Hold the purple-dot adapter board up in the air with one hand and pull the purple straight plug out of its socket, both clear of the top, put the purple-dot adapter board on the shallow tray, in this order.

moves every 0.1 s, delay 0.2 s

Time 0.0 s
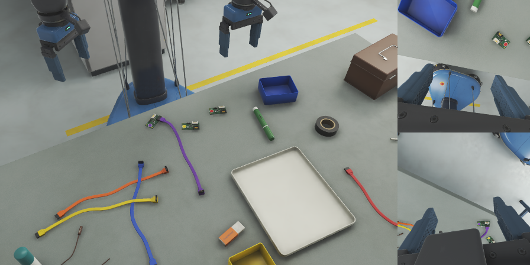C549 R421642430502600496539503592094e409608508 L532648457498600492415494448094e515605538

hold
B501500500
B503499500
R500500500 B507499500
B510499500
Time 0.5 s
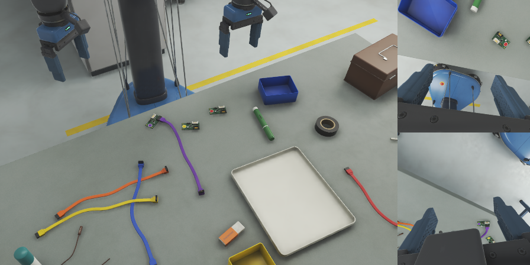C549 R421642430502600496539503592094e410608507 L532648457498600492415494448094e515605538

B513498500
B517497501
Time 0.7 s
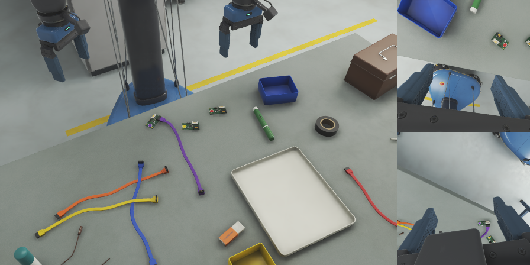C549 R422642429502600496539503592094e410608506 L532648456498600492415494448094e515605537

B520497501
B522496500
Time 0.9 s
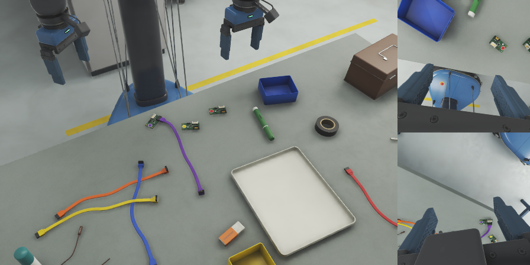C549 R422642426502600496539503592094e410608503 L533648453498600492415494448094e516605534

B524496500
B527496501
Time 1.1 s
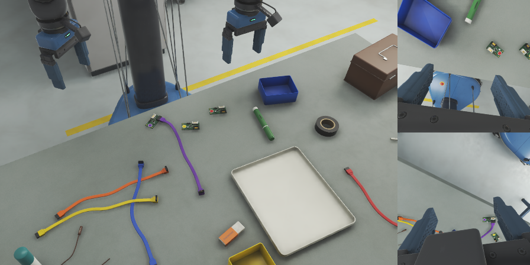C549 R423642421502600496539503592094e411608499 L534648449498600492415494448094e517605530

B529495501
B531494501
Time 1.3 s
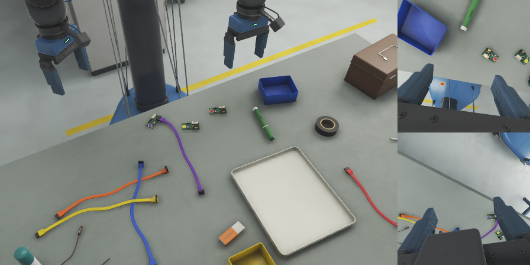C549 R424642416502600496539503592094e412608494 L535648444498600492415494448094e518605524

B532495501
B534495500
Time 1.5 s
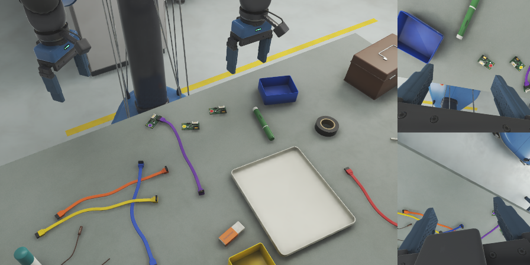C549 R426642410502600496539503592094e414608487 L536648438498600492415494448094e519605518

B535494500
B535494501
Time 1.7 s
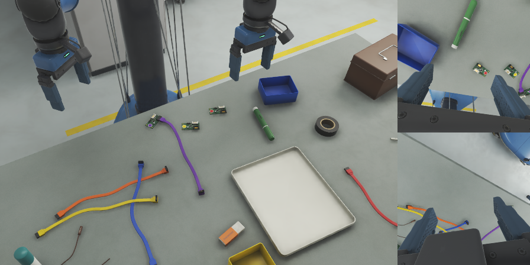C549 R427642402502600496539503592094e415608480 L538648430498600492415494448094e520605511

B535494501
B535494501
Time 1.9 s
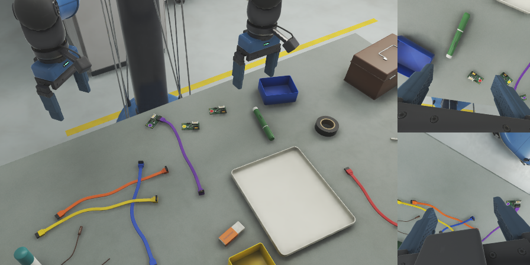C549 R429642395502600496539503592094e417608472 L539648423498600492415494448094e522605503

B535495501
B534495501
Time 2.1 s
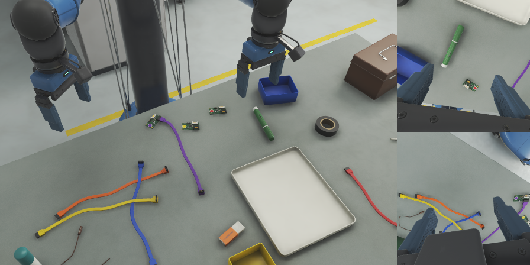C549 R431642387502600496538503592094e418608464 L541648415498600492415494448094e523605496

B533494500
B532494500
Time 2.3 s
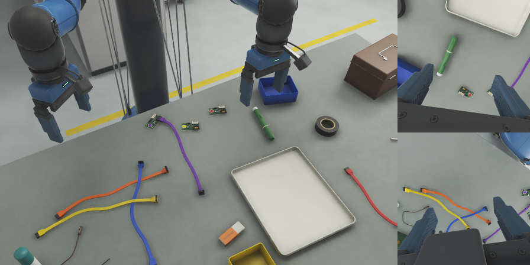C549 R432642379502600496538503592094e420608457 L542648407498600492415494448094e525605488

B531495501
B528496501
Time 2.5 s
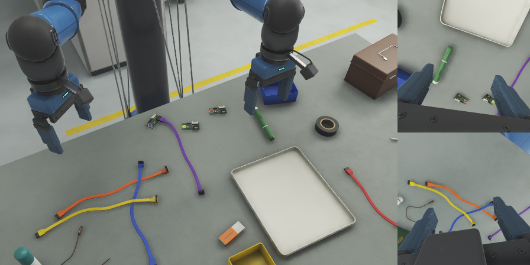C549 R434642373502600496538503592094e421608449 L544648402498600492415494448094e526605481

B526496500
B524496500
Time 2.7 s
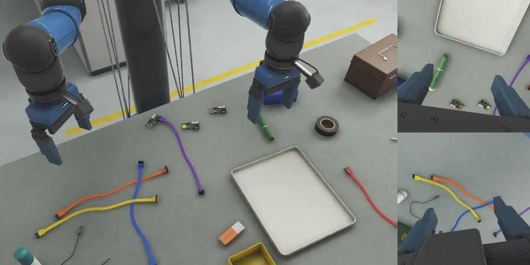C549 R435642365502600496538503592094e423608442 L545648393498600492415494447094e528605474

B521497501
B518497501
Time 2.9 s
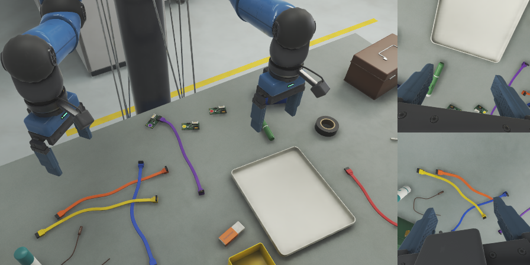C549 R437642359502600496538503592094e424608437 L547648387498600493415494447094e529605468

B515497500
B512498500
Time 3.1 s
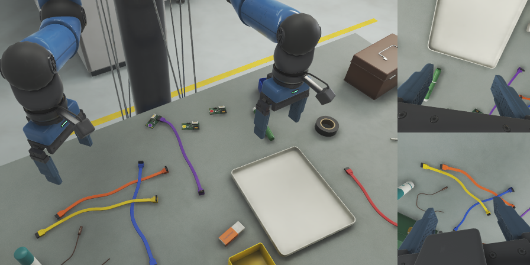C549 R438642354502600496538503592094e425608432 L548648383498600493415494447094e530605464

B509499500
B506499500
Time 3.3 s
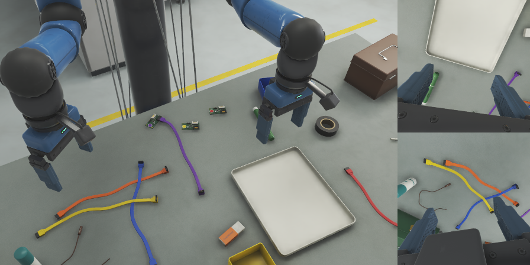C549 R439642351502600496538503592094e426608428 L549648380498600493415494447094e531605460

hold
hold
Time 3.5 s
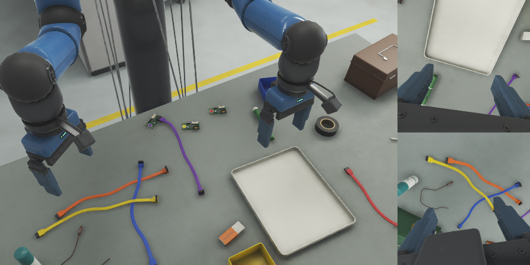C549 R439642348502600496538503592094e426608426 L549648377498600493415494447094e531605458

hold
R501501506498494499472 L496500503498499501460
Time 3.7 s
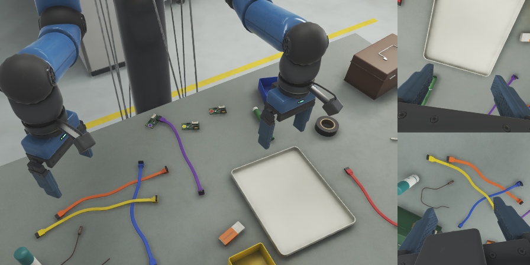C549 R439642348502600496538503592094e426608425 L549649376498600493415494447094e531605457

R504503510495487499500 L491501505496498502460
R507504517491479499500 L486501510493497502460
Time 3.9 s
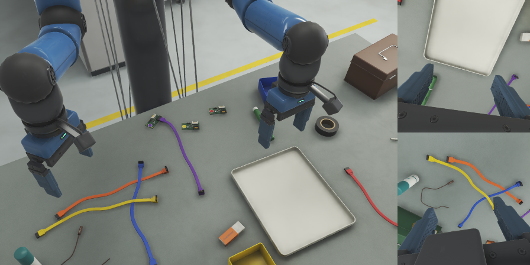C549 R439642348502600496538503592094e426608426 L549648377498600492415494447094e531605457

R509506525488471498500 L481501514490496503460
R511508532486465498500 L476501518488494506460
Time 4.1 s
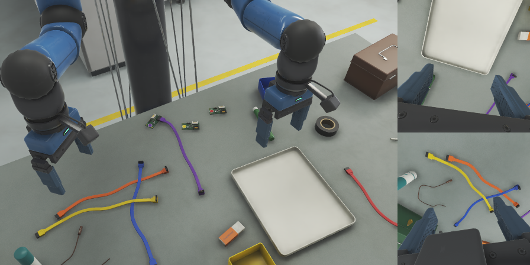C549 R440643350503600493529506595094e426609429 L547649378497599490416491446091e531606460

R513508535485462499500 L473501519488494507461
R513508536484461501500 L472502520489494508500
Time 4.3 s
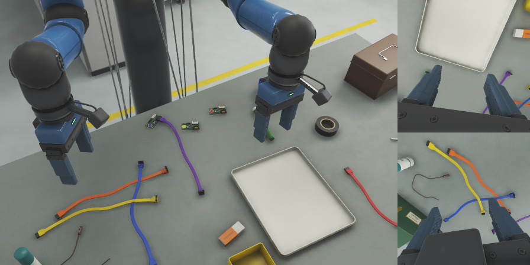C549 R442644355507599485508515599071e424611439 L543649380495598482418486445063e528609467

R513509536484461503500 L471502519491493509500
R513510535485462504500 L472503519492493510500
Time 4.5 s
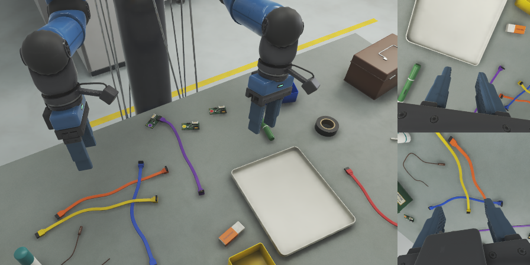C549 R445646363513596477480526594066e422613451 L537649385491596473422476443034e526611477

R513510535486463504500 L472503519493494510500
R513509537485463505500 L472502520494494511500
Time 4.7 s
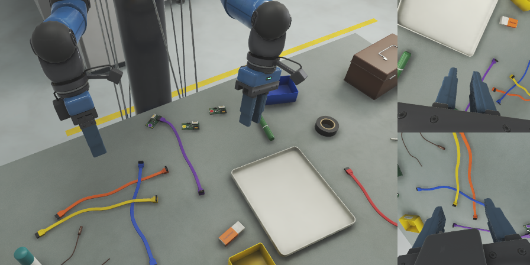C549 R447648371519593470452536580066e420613464 L531650389487593465427467440024e524613486

R513509538485464506500 L472502520495494511500
R513510538485465507500 L471502521496494512500
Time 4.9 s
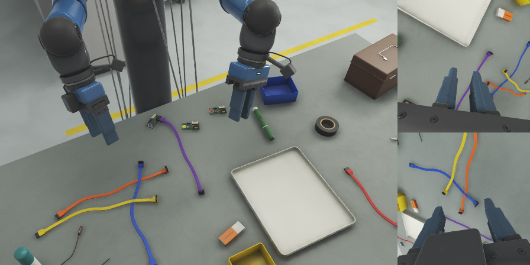C549 R450650377524591466436541565066e417611475 L526650392483590461431460439024e522613494

R513511537485464507500 L471502521496494512500
R513513536484464507500 L472502521497494513500
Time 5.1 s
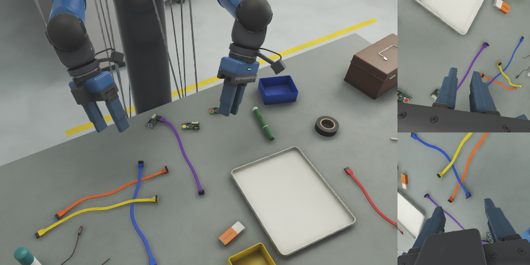C549 R453652387531588463416544533066e413608485 L518651398476586455439451438024e521613502

R512515536484465508500 L472502521499494513500
R511518535484464508500 L472502521500495513500
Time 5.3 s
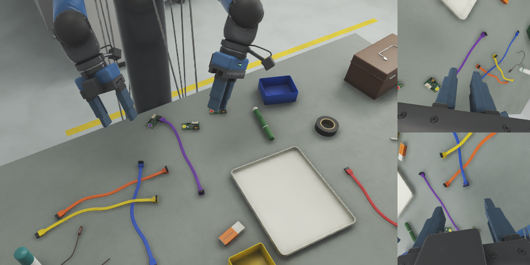C549 R456654395537585463409541504066e409605493 L512651402471582451447444437024e521612510

R511520534484464508500 L472502521500496513500
R510521530484467508500 L474502519501496512500
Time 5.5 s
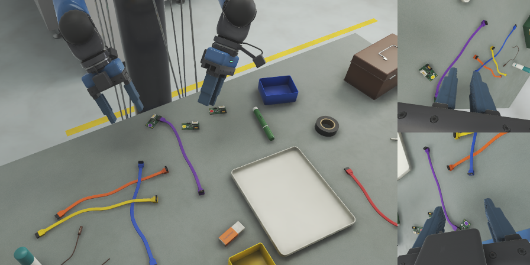C549 R459658403542583463409534474066e404601499 L506652407465579449456438435024e521611517

R509520525486471507500 L476501518502497511500
R507518519488476505500 L480501515501498509500
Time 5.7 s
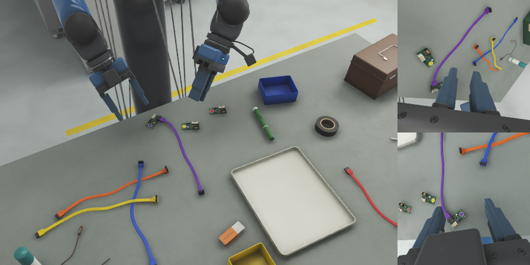C549 R461662411547581465419524447066e399598502 L499652412460575447465434433024e522609522

R505516514490481504500 L485501511501498507500
R503511510493487503500 L490501507501499505500
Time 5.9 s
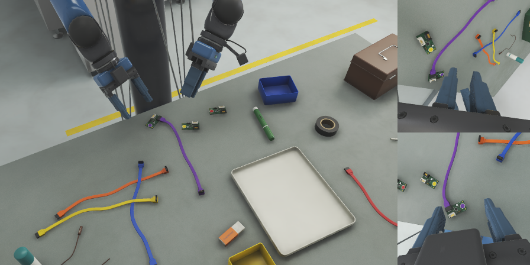C549 R463666415549580466429515431066e394597501 L495652415456573447470433432024e523608526

R502507507496492502500 L494500505501500504500
L497500503
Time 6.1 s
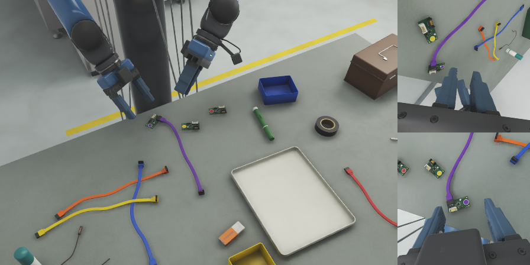C549 R464671420552579468444504417066e391596500 L490653418452570447477432431024e525607529

R500501501500499500500
R500500500
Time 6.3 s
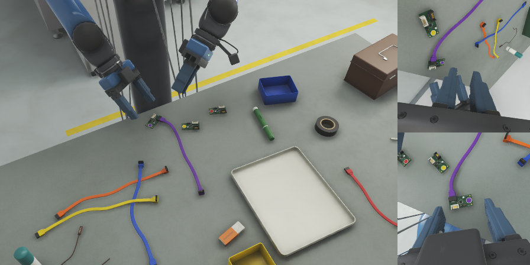C549 R465672421553579469449500414066e390596500 L489653419450569447479431430024e525606530

hold
R501501499
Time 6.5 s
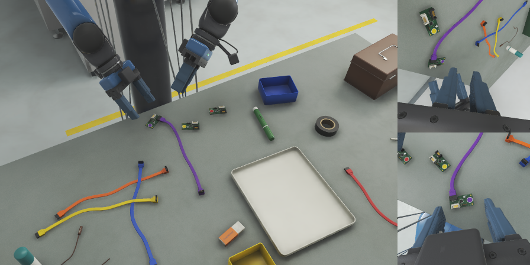C549 R465672422554579469450500413066e390596500 L489653419450569448479432430024e525606530

R507507498
R513513497
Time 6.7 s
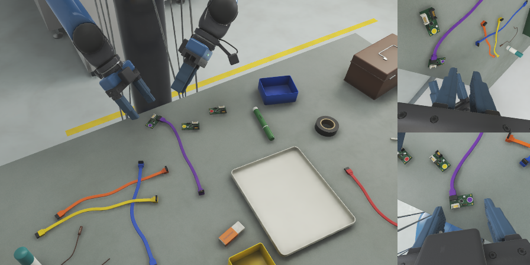C549 R465672422554579469450500413066e390596500 L489653420450569448479432430024e525606530

R514516496500499500500
R511516497
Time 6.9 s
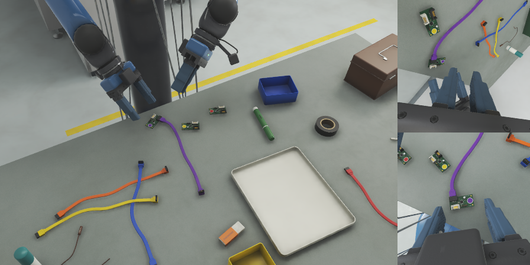C549 R466674421553579469450500413066e390597498 L489653420450569448479432430024e525606530

R507513498
R503509500
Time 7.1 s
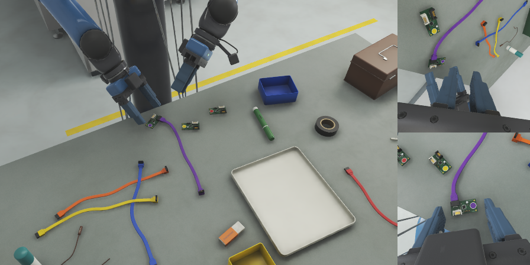C549 R469678421554579470451500413066e389599493 L489653420450569448479432430024e525606530

R500504500
hold
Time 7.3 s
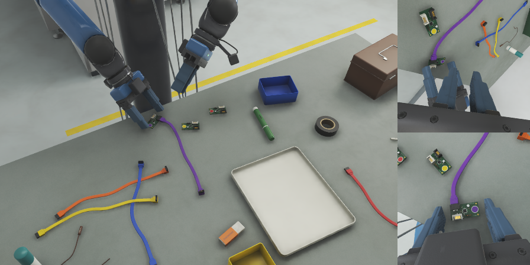C549 R471681420554579470451500413066e389600490 L489653419450569448479432430024e525606530

hold
hold
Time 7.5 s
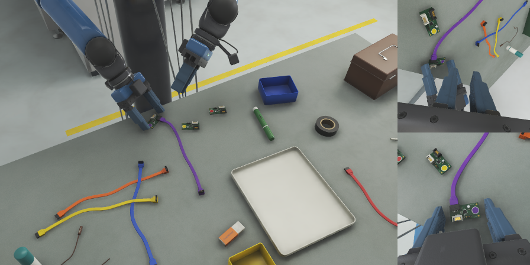C549 R471681420554578470451500413066e389601490 L489653419450569448479432430024e525606530

R499501500500500501460
R499501500500500501460
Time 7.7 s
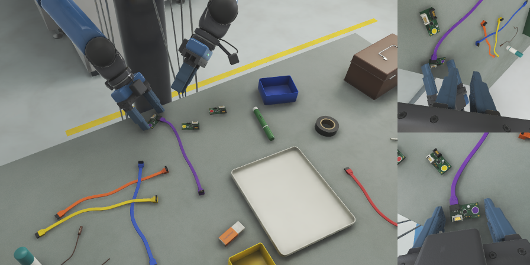C549 R471681420554578469451500413066e390601490 L489653420450569448479431430024e525606530

R499501500500500500460
hold
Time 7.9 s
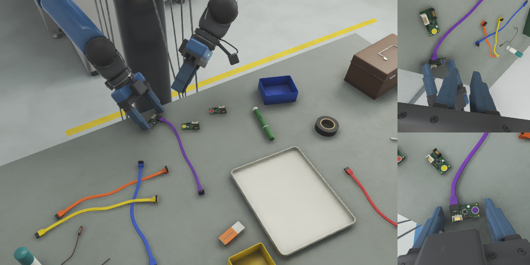C549 R471681420554578469451500413066e389601490 L489653420450569448479432430024e525606530

hold
R500501500500500500460
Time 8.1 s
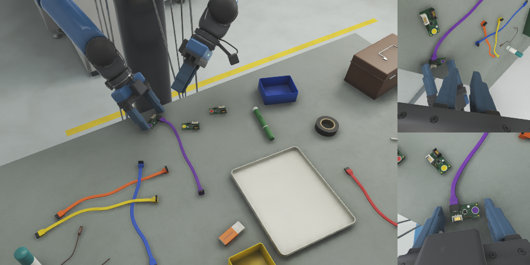C549 R471681420554578469451500413066e390601490 L489653420450569448479432430024e525606530

R500501500500500501490
R500501500500500501490
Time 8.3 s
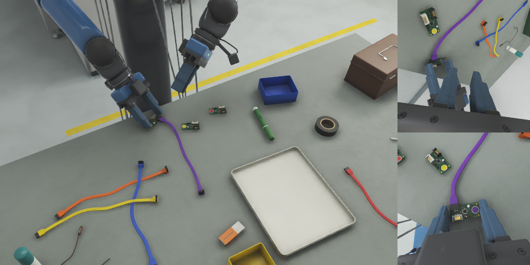C549 R471681420554578469451500413050e390601490 L489653420450569448479431430024e525606530

R500500500500500500490
R500497500 L500500500
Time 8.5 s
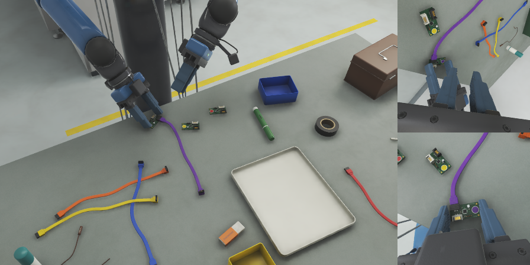C549 R471681420554579469451500413049e389601490 L489653420450569448479432430024e525606530

R500492500503500499500 L499501500
R500487501507501497500 L498502500
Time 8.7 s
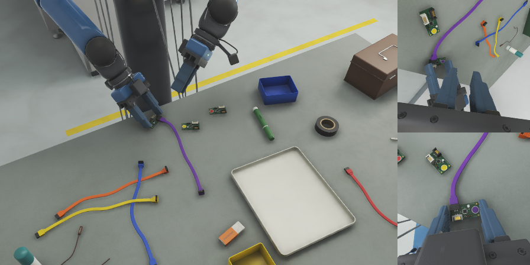C549 R471681420554579469451500413049e389601490 L489653419450569448479432430024e525606530

R501484501513502495500 L497503501500499500500
R503481500520502492500 L497503501
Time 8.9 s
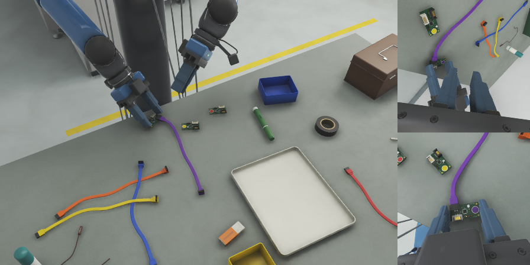C549 R471680420554579471450502413049e390600491 L488653419450569448479432430024e525606530

R504478499525503491500 L497503500
R504478498526503492500 L497503500
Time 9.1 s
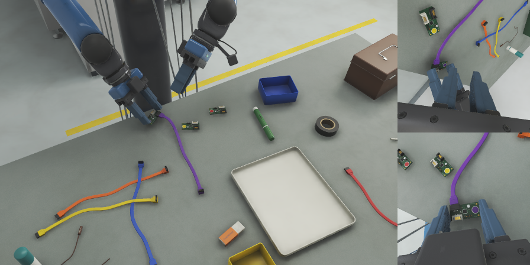C549 R471677420556579477449511415049e394601494 L488654420450569447480432430024e526606530

R503480496525502494500 L497503500
R502482495524501495500 L497503500
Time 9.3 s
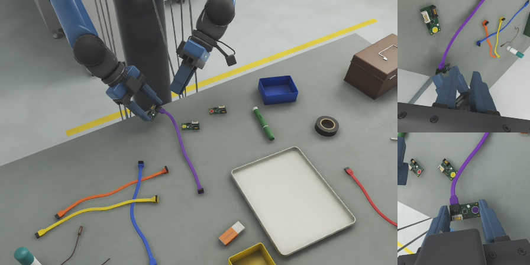C549 R472672420561578490449530420049e403603495 L487654420450569447480432430024e527606530

R501485496521501497500 L497502500
R501487496517501498500 L498502500
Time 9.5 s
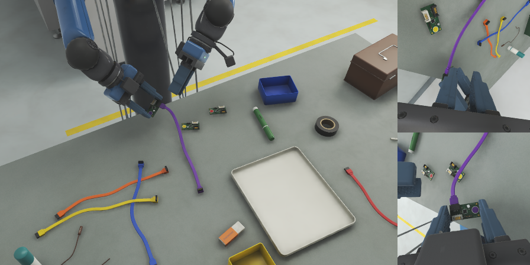C549 R472667420565576504449547428049e410605492 L487655420450569447480432430024e527606529

R501491497513501499500 L498501501
R501494498509500499500
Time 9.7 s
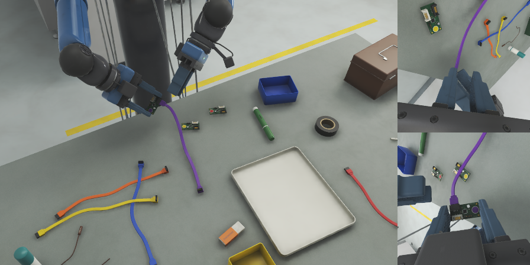C549 R473664419567573515450560437049e414608486 L486656420450569447480432430024e528606529

R501496499505500500500
L500500500
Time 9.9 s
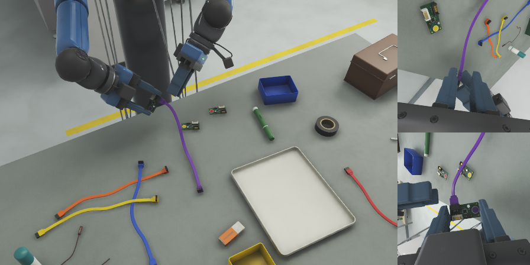C549 R473662418568570521450565443049e416609482 L486656420450569447480432430024e528606529

R500500500500500500500
hold
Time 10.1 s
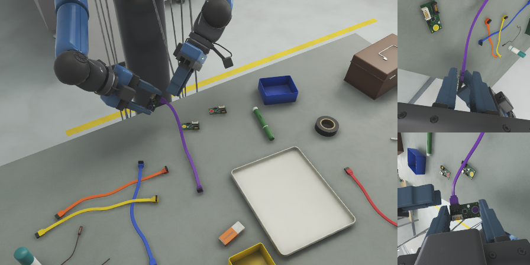C549 R473661418568569525450568446049e416610480 L485656420450569447480432430024e528606529

L500500500
L498503498500500500494
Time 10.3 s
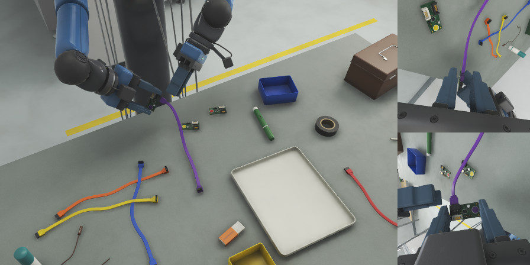C549 R473661418568569525450569447049e416610480 L485656420450569447480432430024e528606529

L494508494
L491510491
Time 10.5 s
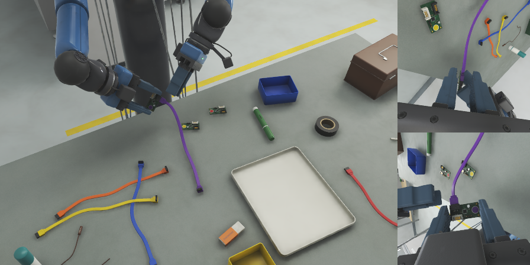C549 R473661418568569525450569447049e416610480 L485656420450569447480432430024e528606529

L489510492
L491508494
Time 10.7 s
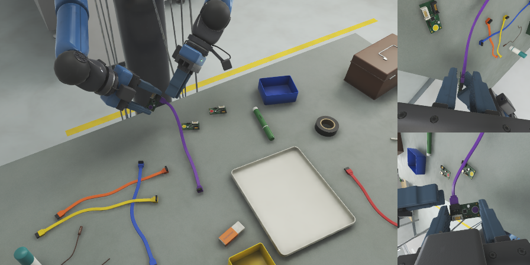C549 R473661418568569525450569447049e416610480 L484658419450569447480432430024e529607528

L494506496
L497503498
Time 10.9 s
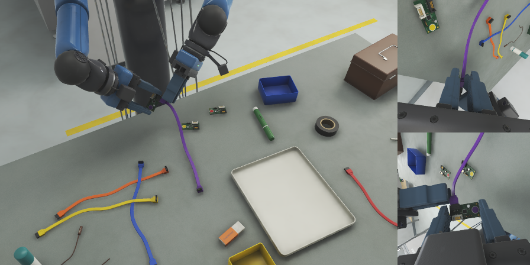C549 R473661418568569525450569447049e416610480 L482660417450569447480432430018e529608525

hold
hold
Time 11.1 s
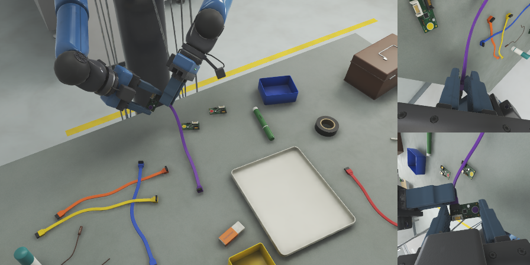C549 R473661418568569525450569447049e416610480 L480662416450569447480432430018e530608523

L500500501500500500482
hold
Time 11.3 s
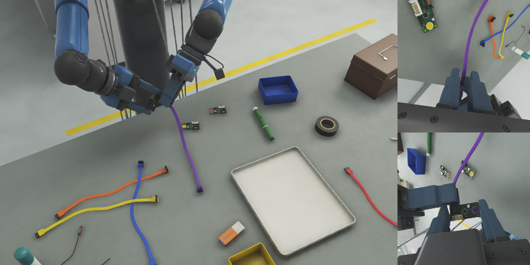C549 R473661418568569525450569447049e416610480 L480662415450569447480432430018e530608523

hold
hold
hold
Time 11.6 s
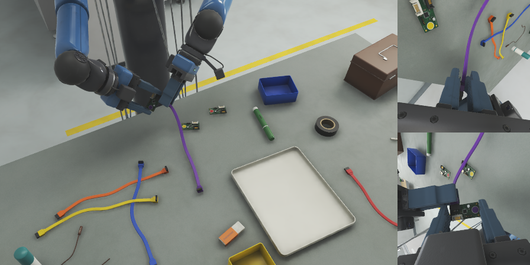C549 R473661418568569525450569447049e416610480 L480662416450569447480432430018e530608523

L500500500
hold
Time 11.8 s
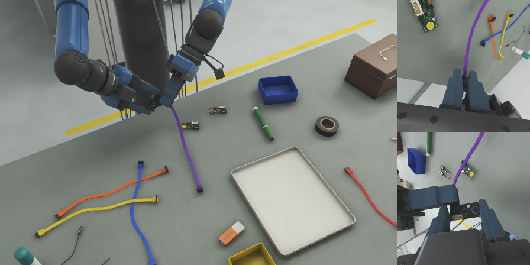C549 R473661418568569525450569447049e416610480 L480662416450569447480432430012e530608523

R499499501 L501500499
R498499502 L502500499
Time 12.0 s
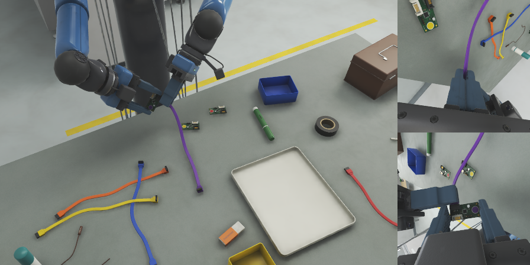C549 R473661418568569525450569447049e416610480 L480662416450569447480432430005e530608523

R495499504 L504501498
R492498505 L506502497
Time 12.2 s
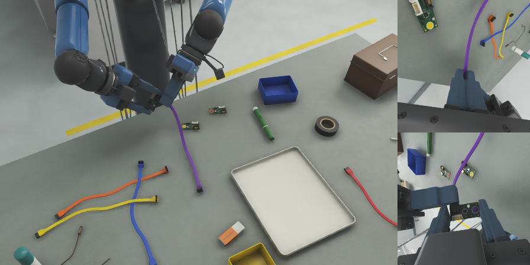C549 R473661418568569524450568447049e416610480 L480662416450569447480432430005e530608523

R490497506 L507502496
R492497504 L505501497
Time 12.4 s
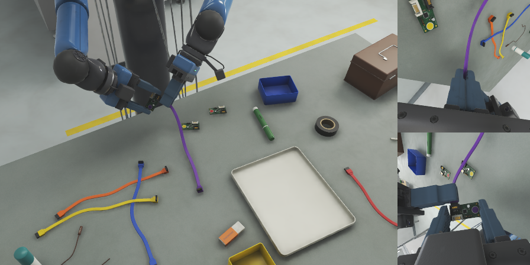C549 R472661418568569524450569447049e416610481 L481662415450569448480432430005e529608523

R494498504 L504501497
R496499503 L503501498
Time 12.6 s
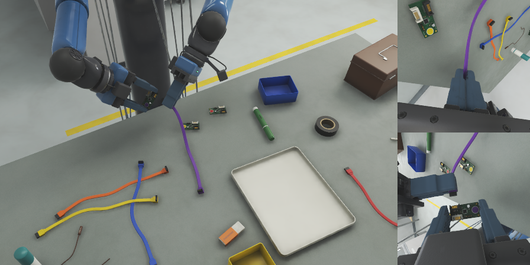C549 R470660419568569525450569447049e417609483 L482662414450569447480432430005e528609523

hold
hold
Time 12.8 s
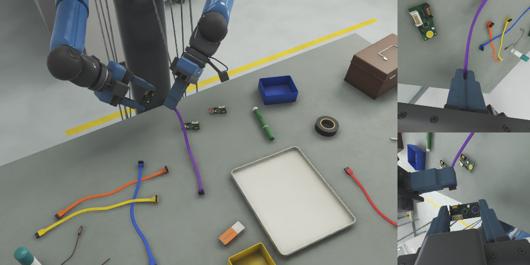C549 R469660420568569525450569447049e417609484 L483663414450569447480432430005e528609522

L500500500
hold
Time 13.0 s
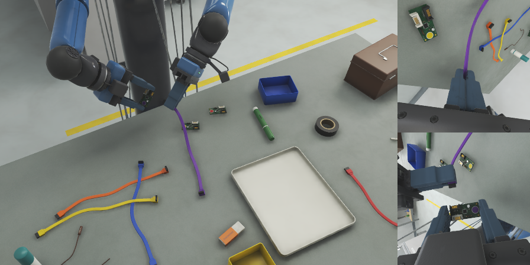C549 R468660420568569525450569447049e418609484 L483663414450569447480432430005e528609522

R500499499
R499496496499500500500 L500501500500500499500
R498492491497500500500 L500503501500500497500
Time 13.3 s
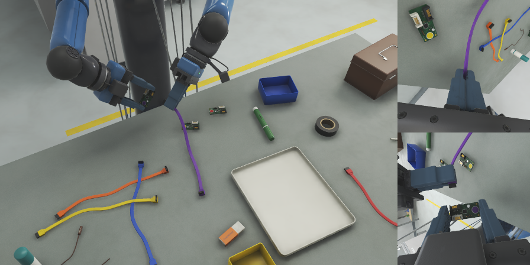C549 R468660420568569525450569447049e417609484 L483663414450569447480432430005e528609522

R497487483495501501500 L499506502501500496500
R500483476493502501500 L499509502502500495500
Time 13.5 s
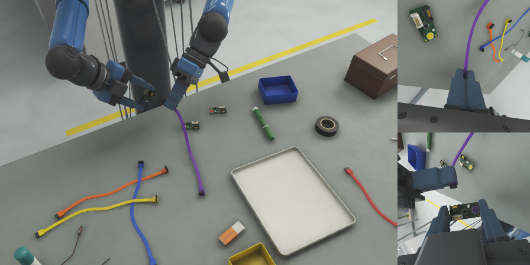C549 R468659420568569525450568447049e418609484 L483663414451569447480432430005e528609522

R510481469490502502500 L499511502503500493500
R521481464488501503500 L499513502503501491500
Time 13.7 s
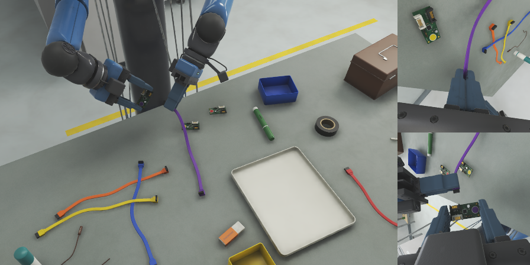C549 R468655415568571520449565444049e418609483 L483665414453572448477433429005e528609522

R534484464487501503500 L498514502503501490500
R544490466487502503500 L498514503504501491500
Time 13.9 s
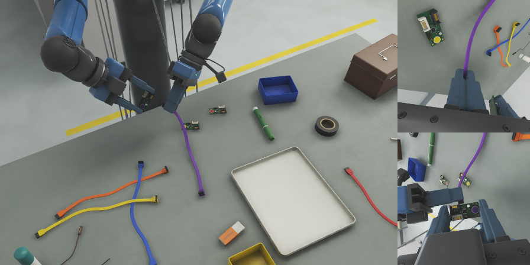C549 R471651408566574514447559439049e418610479 L483667415458575450473436428005e529609520

R550494469486502503500 L499513503504501492500
R552497472486502503500 L499513503504501492500
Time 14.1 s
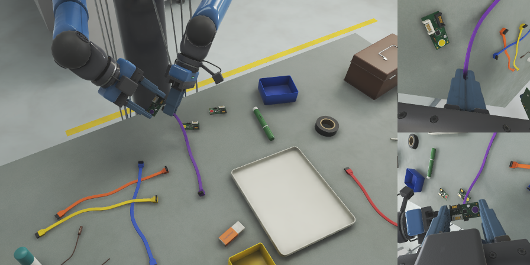C549 R479648400564576506445551434049e417612473 L482671415463580452467440427005e530610518

R552499474486502504500 L499511503503501492500
R552500475486502504500 L499510503503501493500
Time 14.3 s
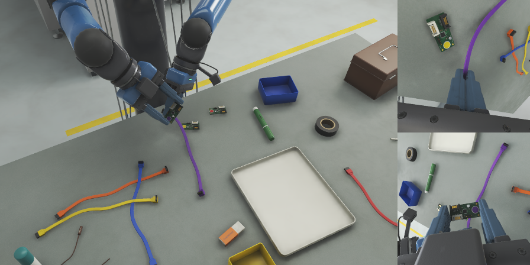C549 R490647393562578497443543430049e417613466 L482674416468583455463445425005e531610516

R553500475486502505500 L499509502503501495500
R553502475486502505500 L499508502502501496500
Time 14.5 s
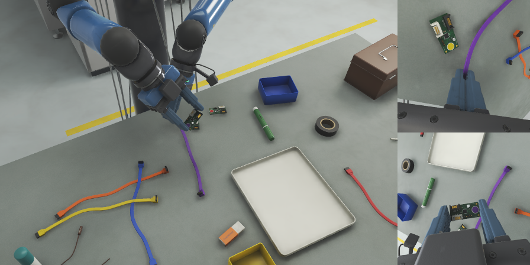C549 R502647387560579488441533427049e419613460 L482676417473586457460449424005e531611514

R552506475486502506500 L499508502
R550511476487502506500 L498506502500500499500
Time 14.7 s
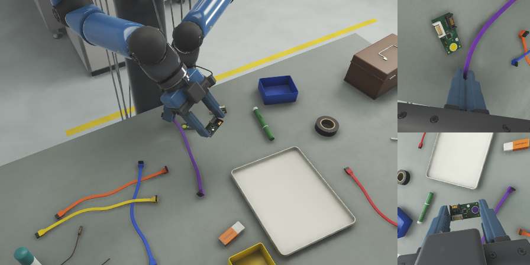C549 R514647382556580479439523424049e425613453 L481678417475588459457452423005e531611512

R548519477488501506500 L499505501
R543527478490501505500 L499503501
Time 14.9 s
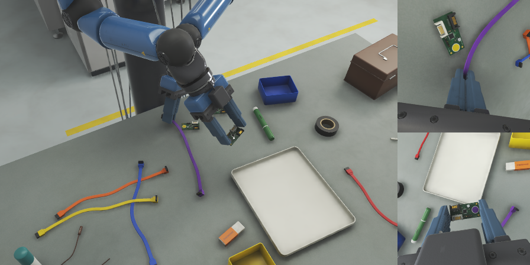C549 R525649376552580469437512424049e432612447 L481680417477588459456453423005e531611511

R534534482
R525537486
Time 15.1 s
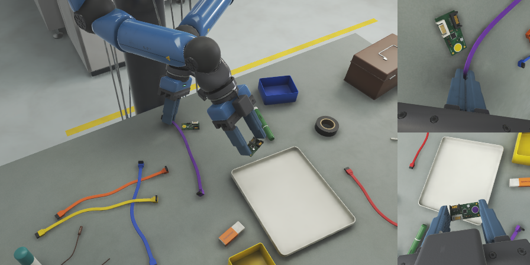C549 R536654371549579462436503423049e441610442 L481681418477588459456453423005e531611511

R516534491
R509529494
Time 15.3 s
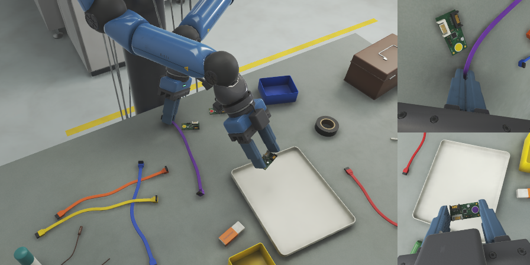C549 R542659368548578460435500424049e449607437 L481681418477588459456453423005e531611511

R505521496 L500500500
R502513498
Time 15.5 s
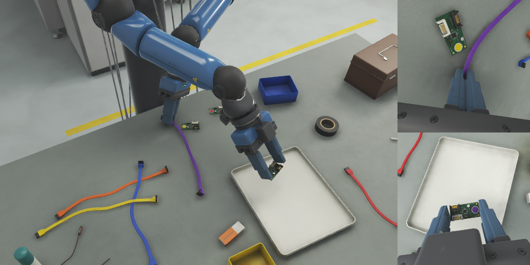C549 R547668366548578460435500424049e454604434 L481681418477588459456453423005e531611511

R500507499
hold
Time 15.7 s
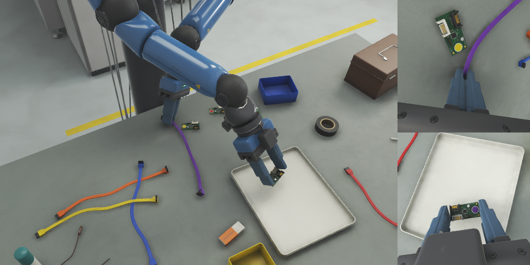C549 R548672365548578460436500424049e457602432 L481681418477588459456453423005e531611511

hold
hold
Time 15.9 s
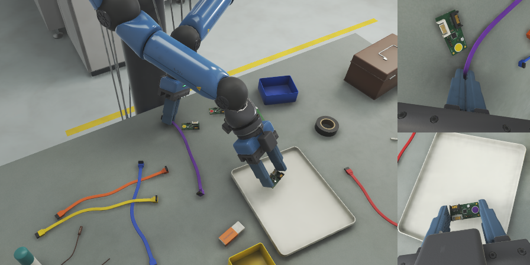C549 R548673365548578460436500424049e458602431 L481681418477588459456453423005e531611511

R500507501 L500500500500500500512
R500513500
R500513500
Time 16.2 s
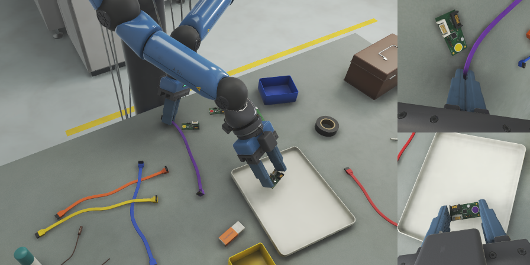C549 R548673365548578460435500424049e458602431 L481681418477588459456453423005e531611511

R500510500
R500507500
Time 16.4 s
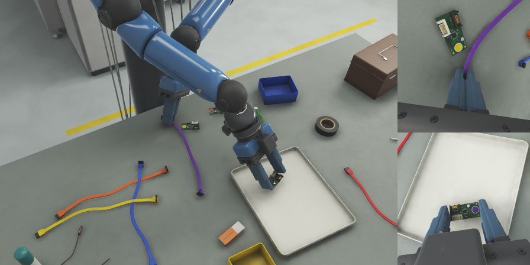C549 R548676365548578460436500424049e459601431 L481681418477588459456453423005e531611511

R500504500
hold
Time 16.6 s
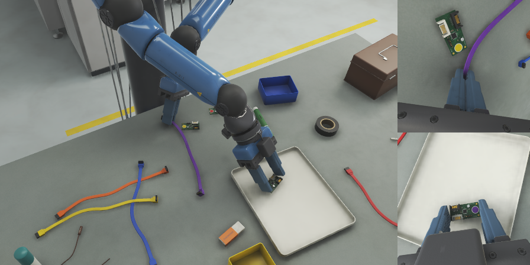C549 R548678365548578460435500424049e460600430 L481681418477588459456453423005e531611511

R499501501
hold
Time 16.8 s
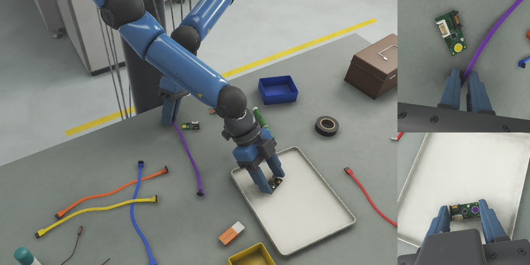C549 R548680364548578460435500424049e460600429 L481681417477588459456453423017e531611511

hold
R500499500
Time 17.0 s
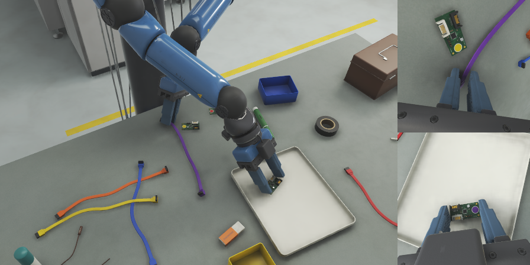C549 R548680364548578460435500424049e460600429 L481681417477588459456453423017e531611511

hold
hold
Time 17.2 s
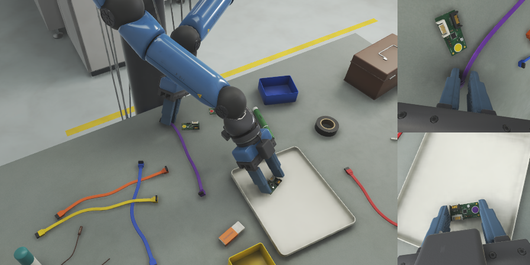C549 R548680365548578460435500424049e460600429 L481681417477588459456453423017e531611511

hold
hold
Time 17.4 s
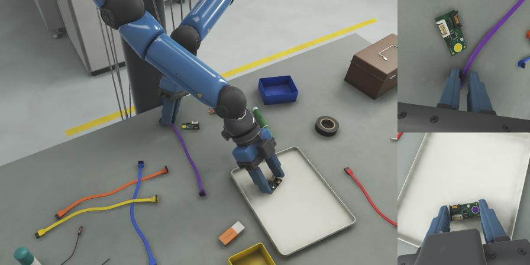C549 R548680365548578460435500424049e460600429 L481681417477588459456453423017e531611511

R500500500500500500517
hold
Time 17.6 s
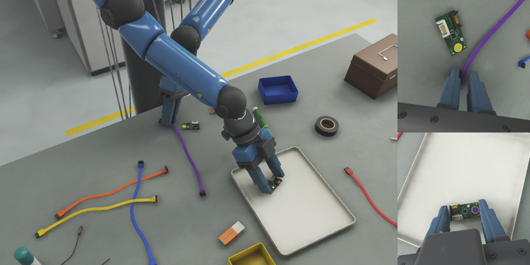C549 R548680365548578460435500424049e460600429 L481681417477588459456453423017e531611511

hold
hold
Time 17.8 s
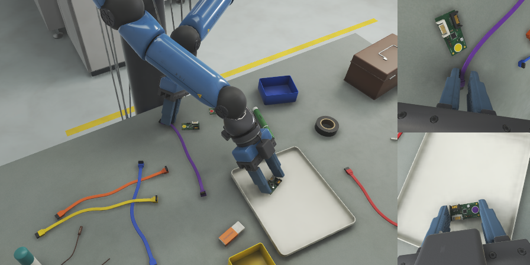C549 R548680365548578460435500424049e460600429 L481681417477588459456453423017e531611511

hold
hold
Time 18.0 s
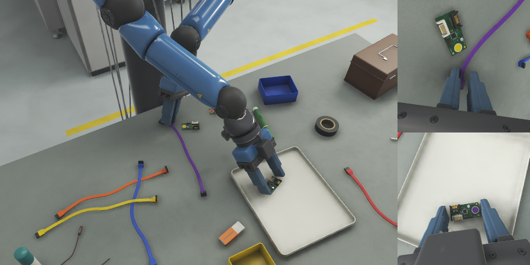C549 R548680365548578460435500424061e460600429 L481681417477588459456453423017e531611511

R500497500 L500498501
R500490500 L502492504
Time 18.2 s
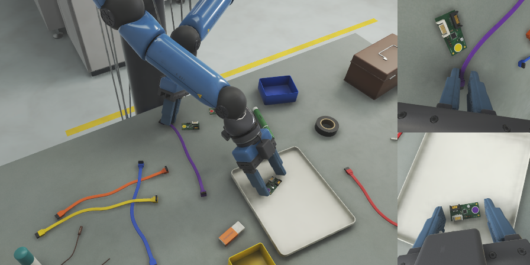C549 R548680365548578460435500424066e460600429 L481681417477588459456453423017e531611511

R499482501 L504483507499500501500
R497470503 L506471511497500502500
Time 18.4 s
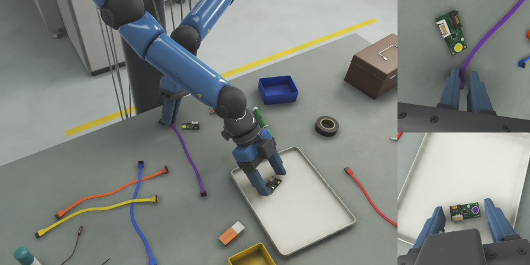C549 R548680364548578460435500424066e460600430 L481681418477588459456453423017e531611511

R496461505 L506463513494500503500
R493460507 L505460512492500505500
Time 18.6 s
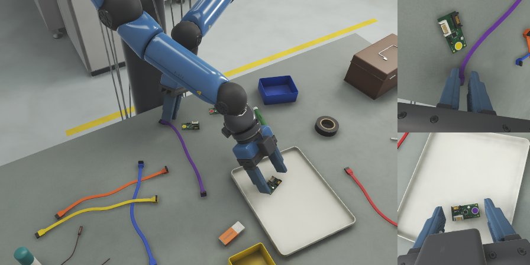C549 R548676365548578460435500424066e458601431 L482678419476588459457452424017e532611513

R492464507 L505463509491500505500
R494474505 L503473505493500504500
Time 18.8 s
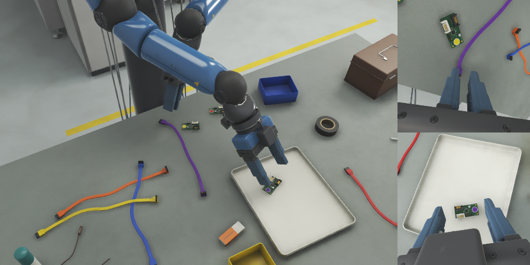C549 R547667366548578460435501424066e454604434 L483669422474586455458448426017e535609519

R497485502 L502483503496500502500
R499493500
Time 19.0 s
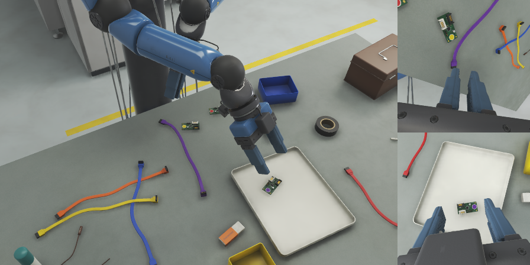C549 R545659367548578460436500424066e451606436 L484661424471581449460442429017e538607525

hold
hold
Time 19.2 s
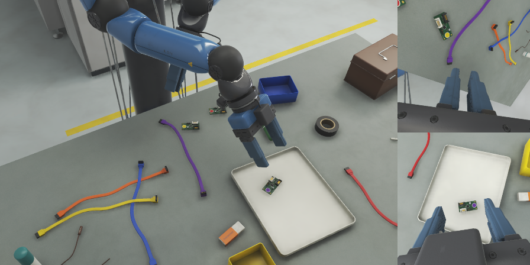C549 R544656368548578460436500424066e450606437 L485658425470579447461439431017e539605527

L499499500
hold
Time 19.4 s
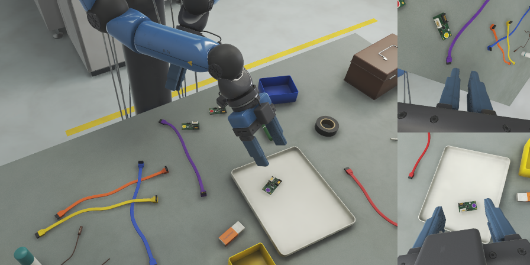C549 R544655368548578460436500424066e450606437 L485657425470579447461439431017e539605528

R500500500
hold
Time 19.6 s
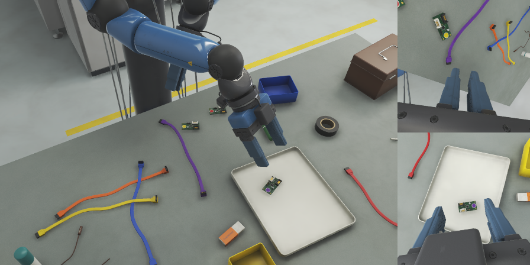C549 R544655368548578460435500424066e450606437 L485657425470579447461439431017e539605528

hold
hold
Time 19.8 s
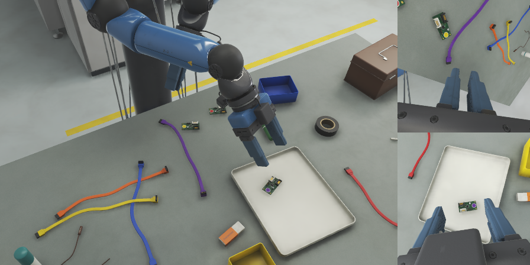C549 R544655368548578460435500424066e450606437 L485657425470579447461439431017e539605527

hold
hold
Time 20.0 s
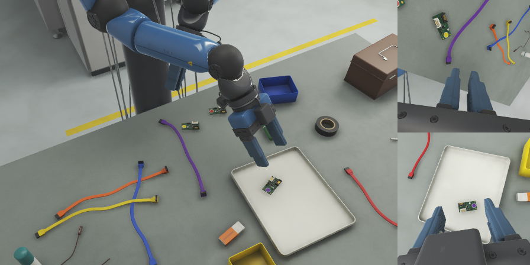C549 R544655368548578460435500424066e450606437 L485657425470579447461439431017e539605527

hold
hold
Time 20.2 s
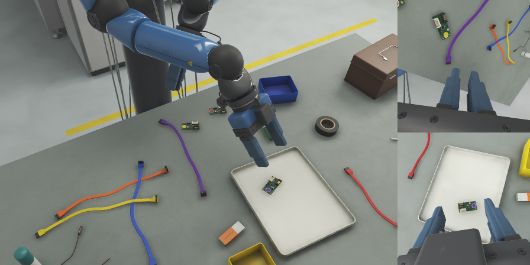C549 R544655368548578460435500424066e450606437 L485657425470579447461439431017e539605527

hold
hold
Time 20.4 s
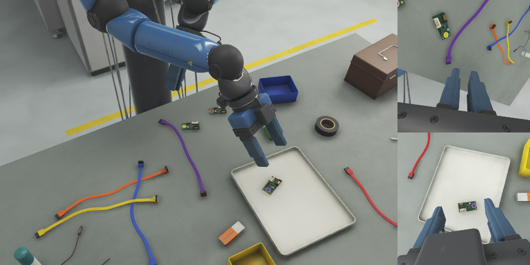C549 R544655368548578460435500424066e450606437 L485657425470579447461439431017e539605527

done
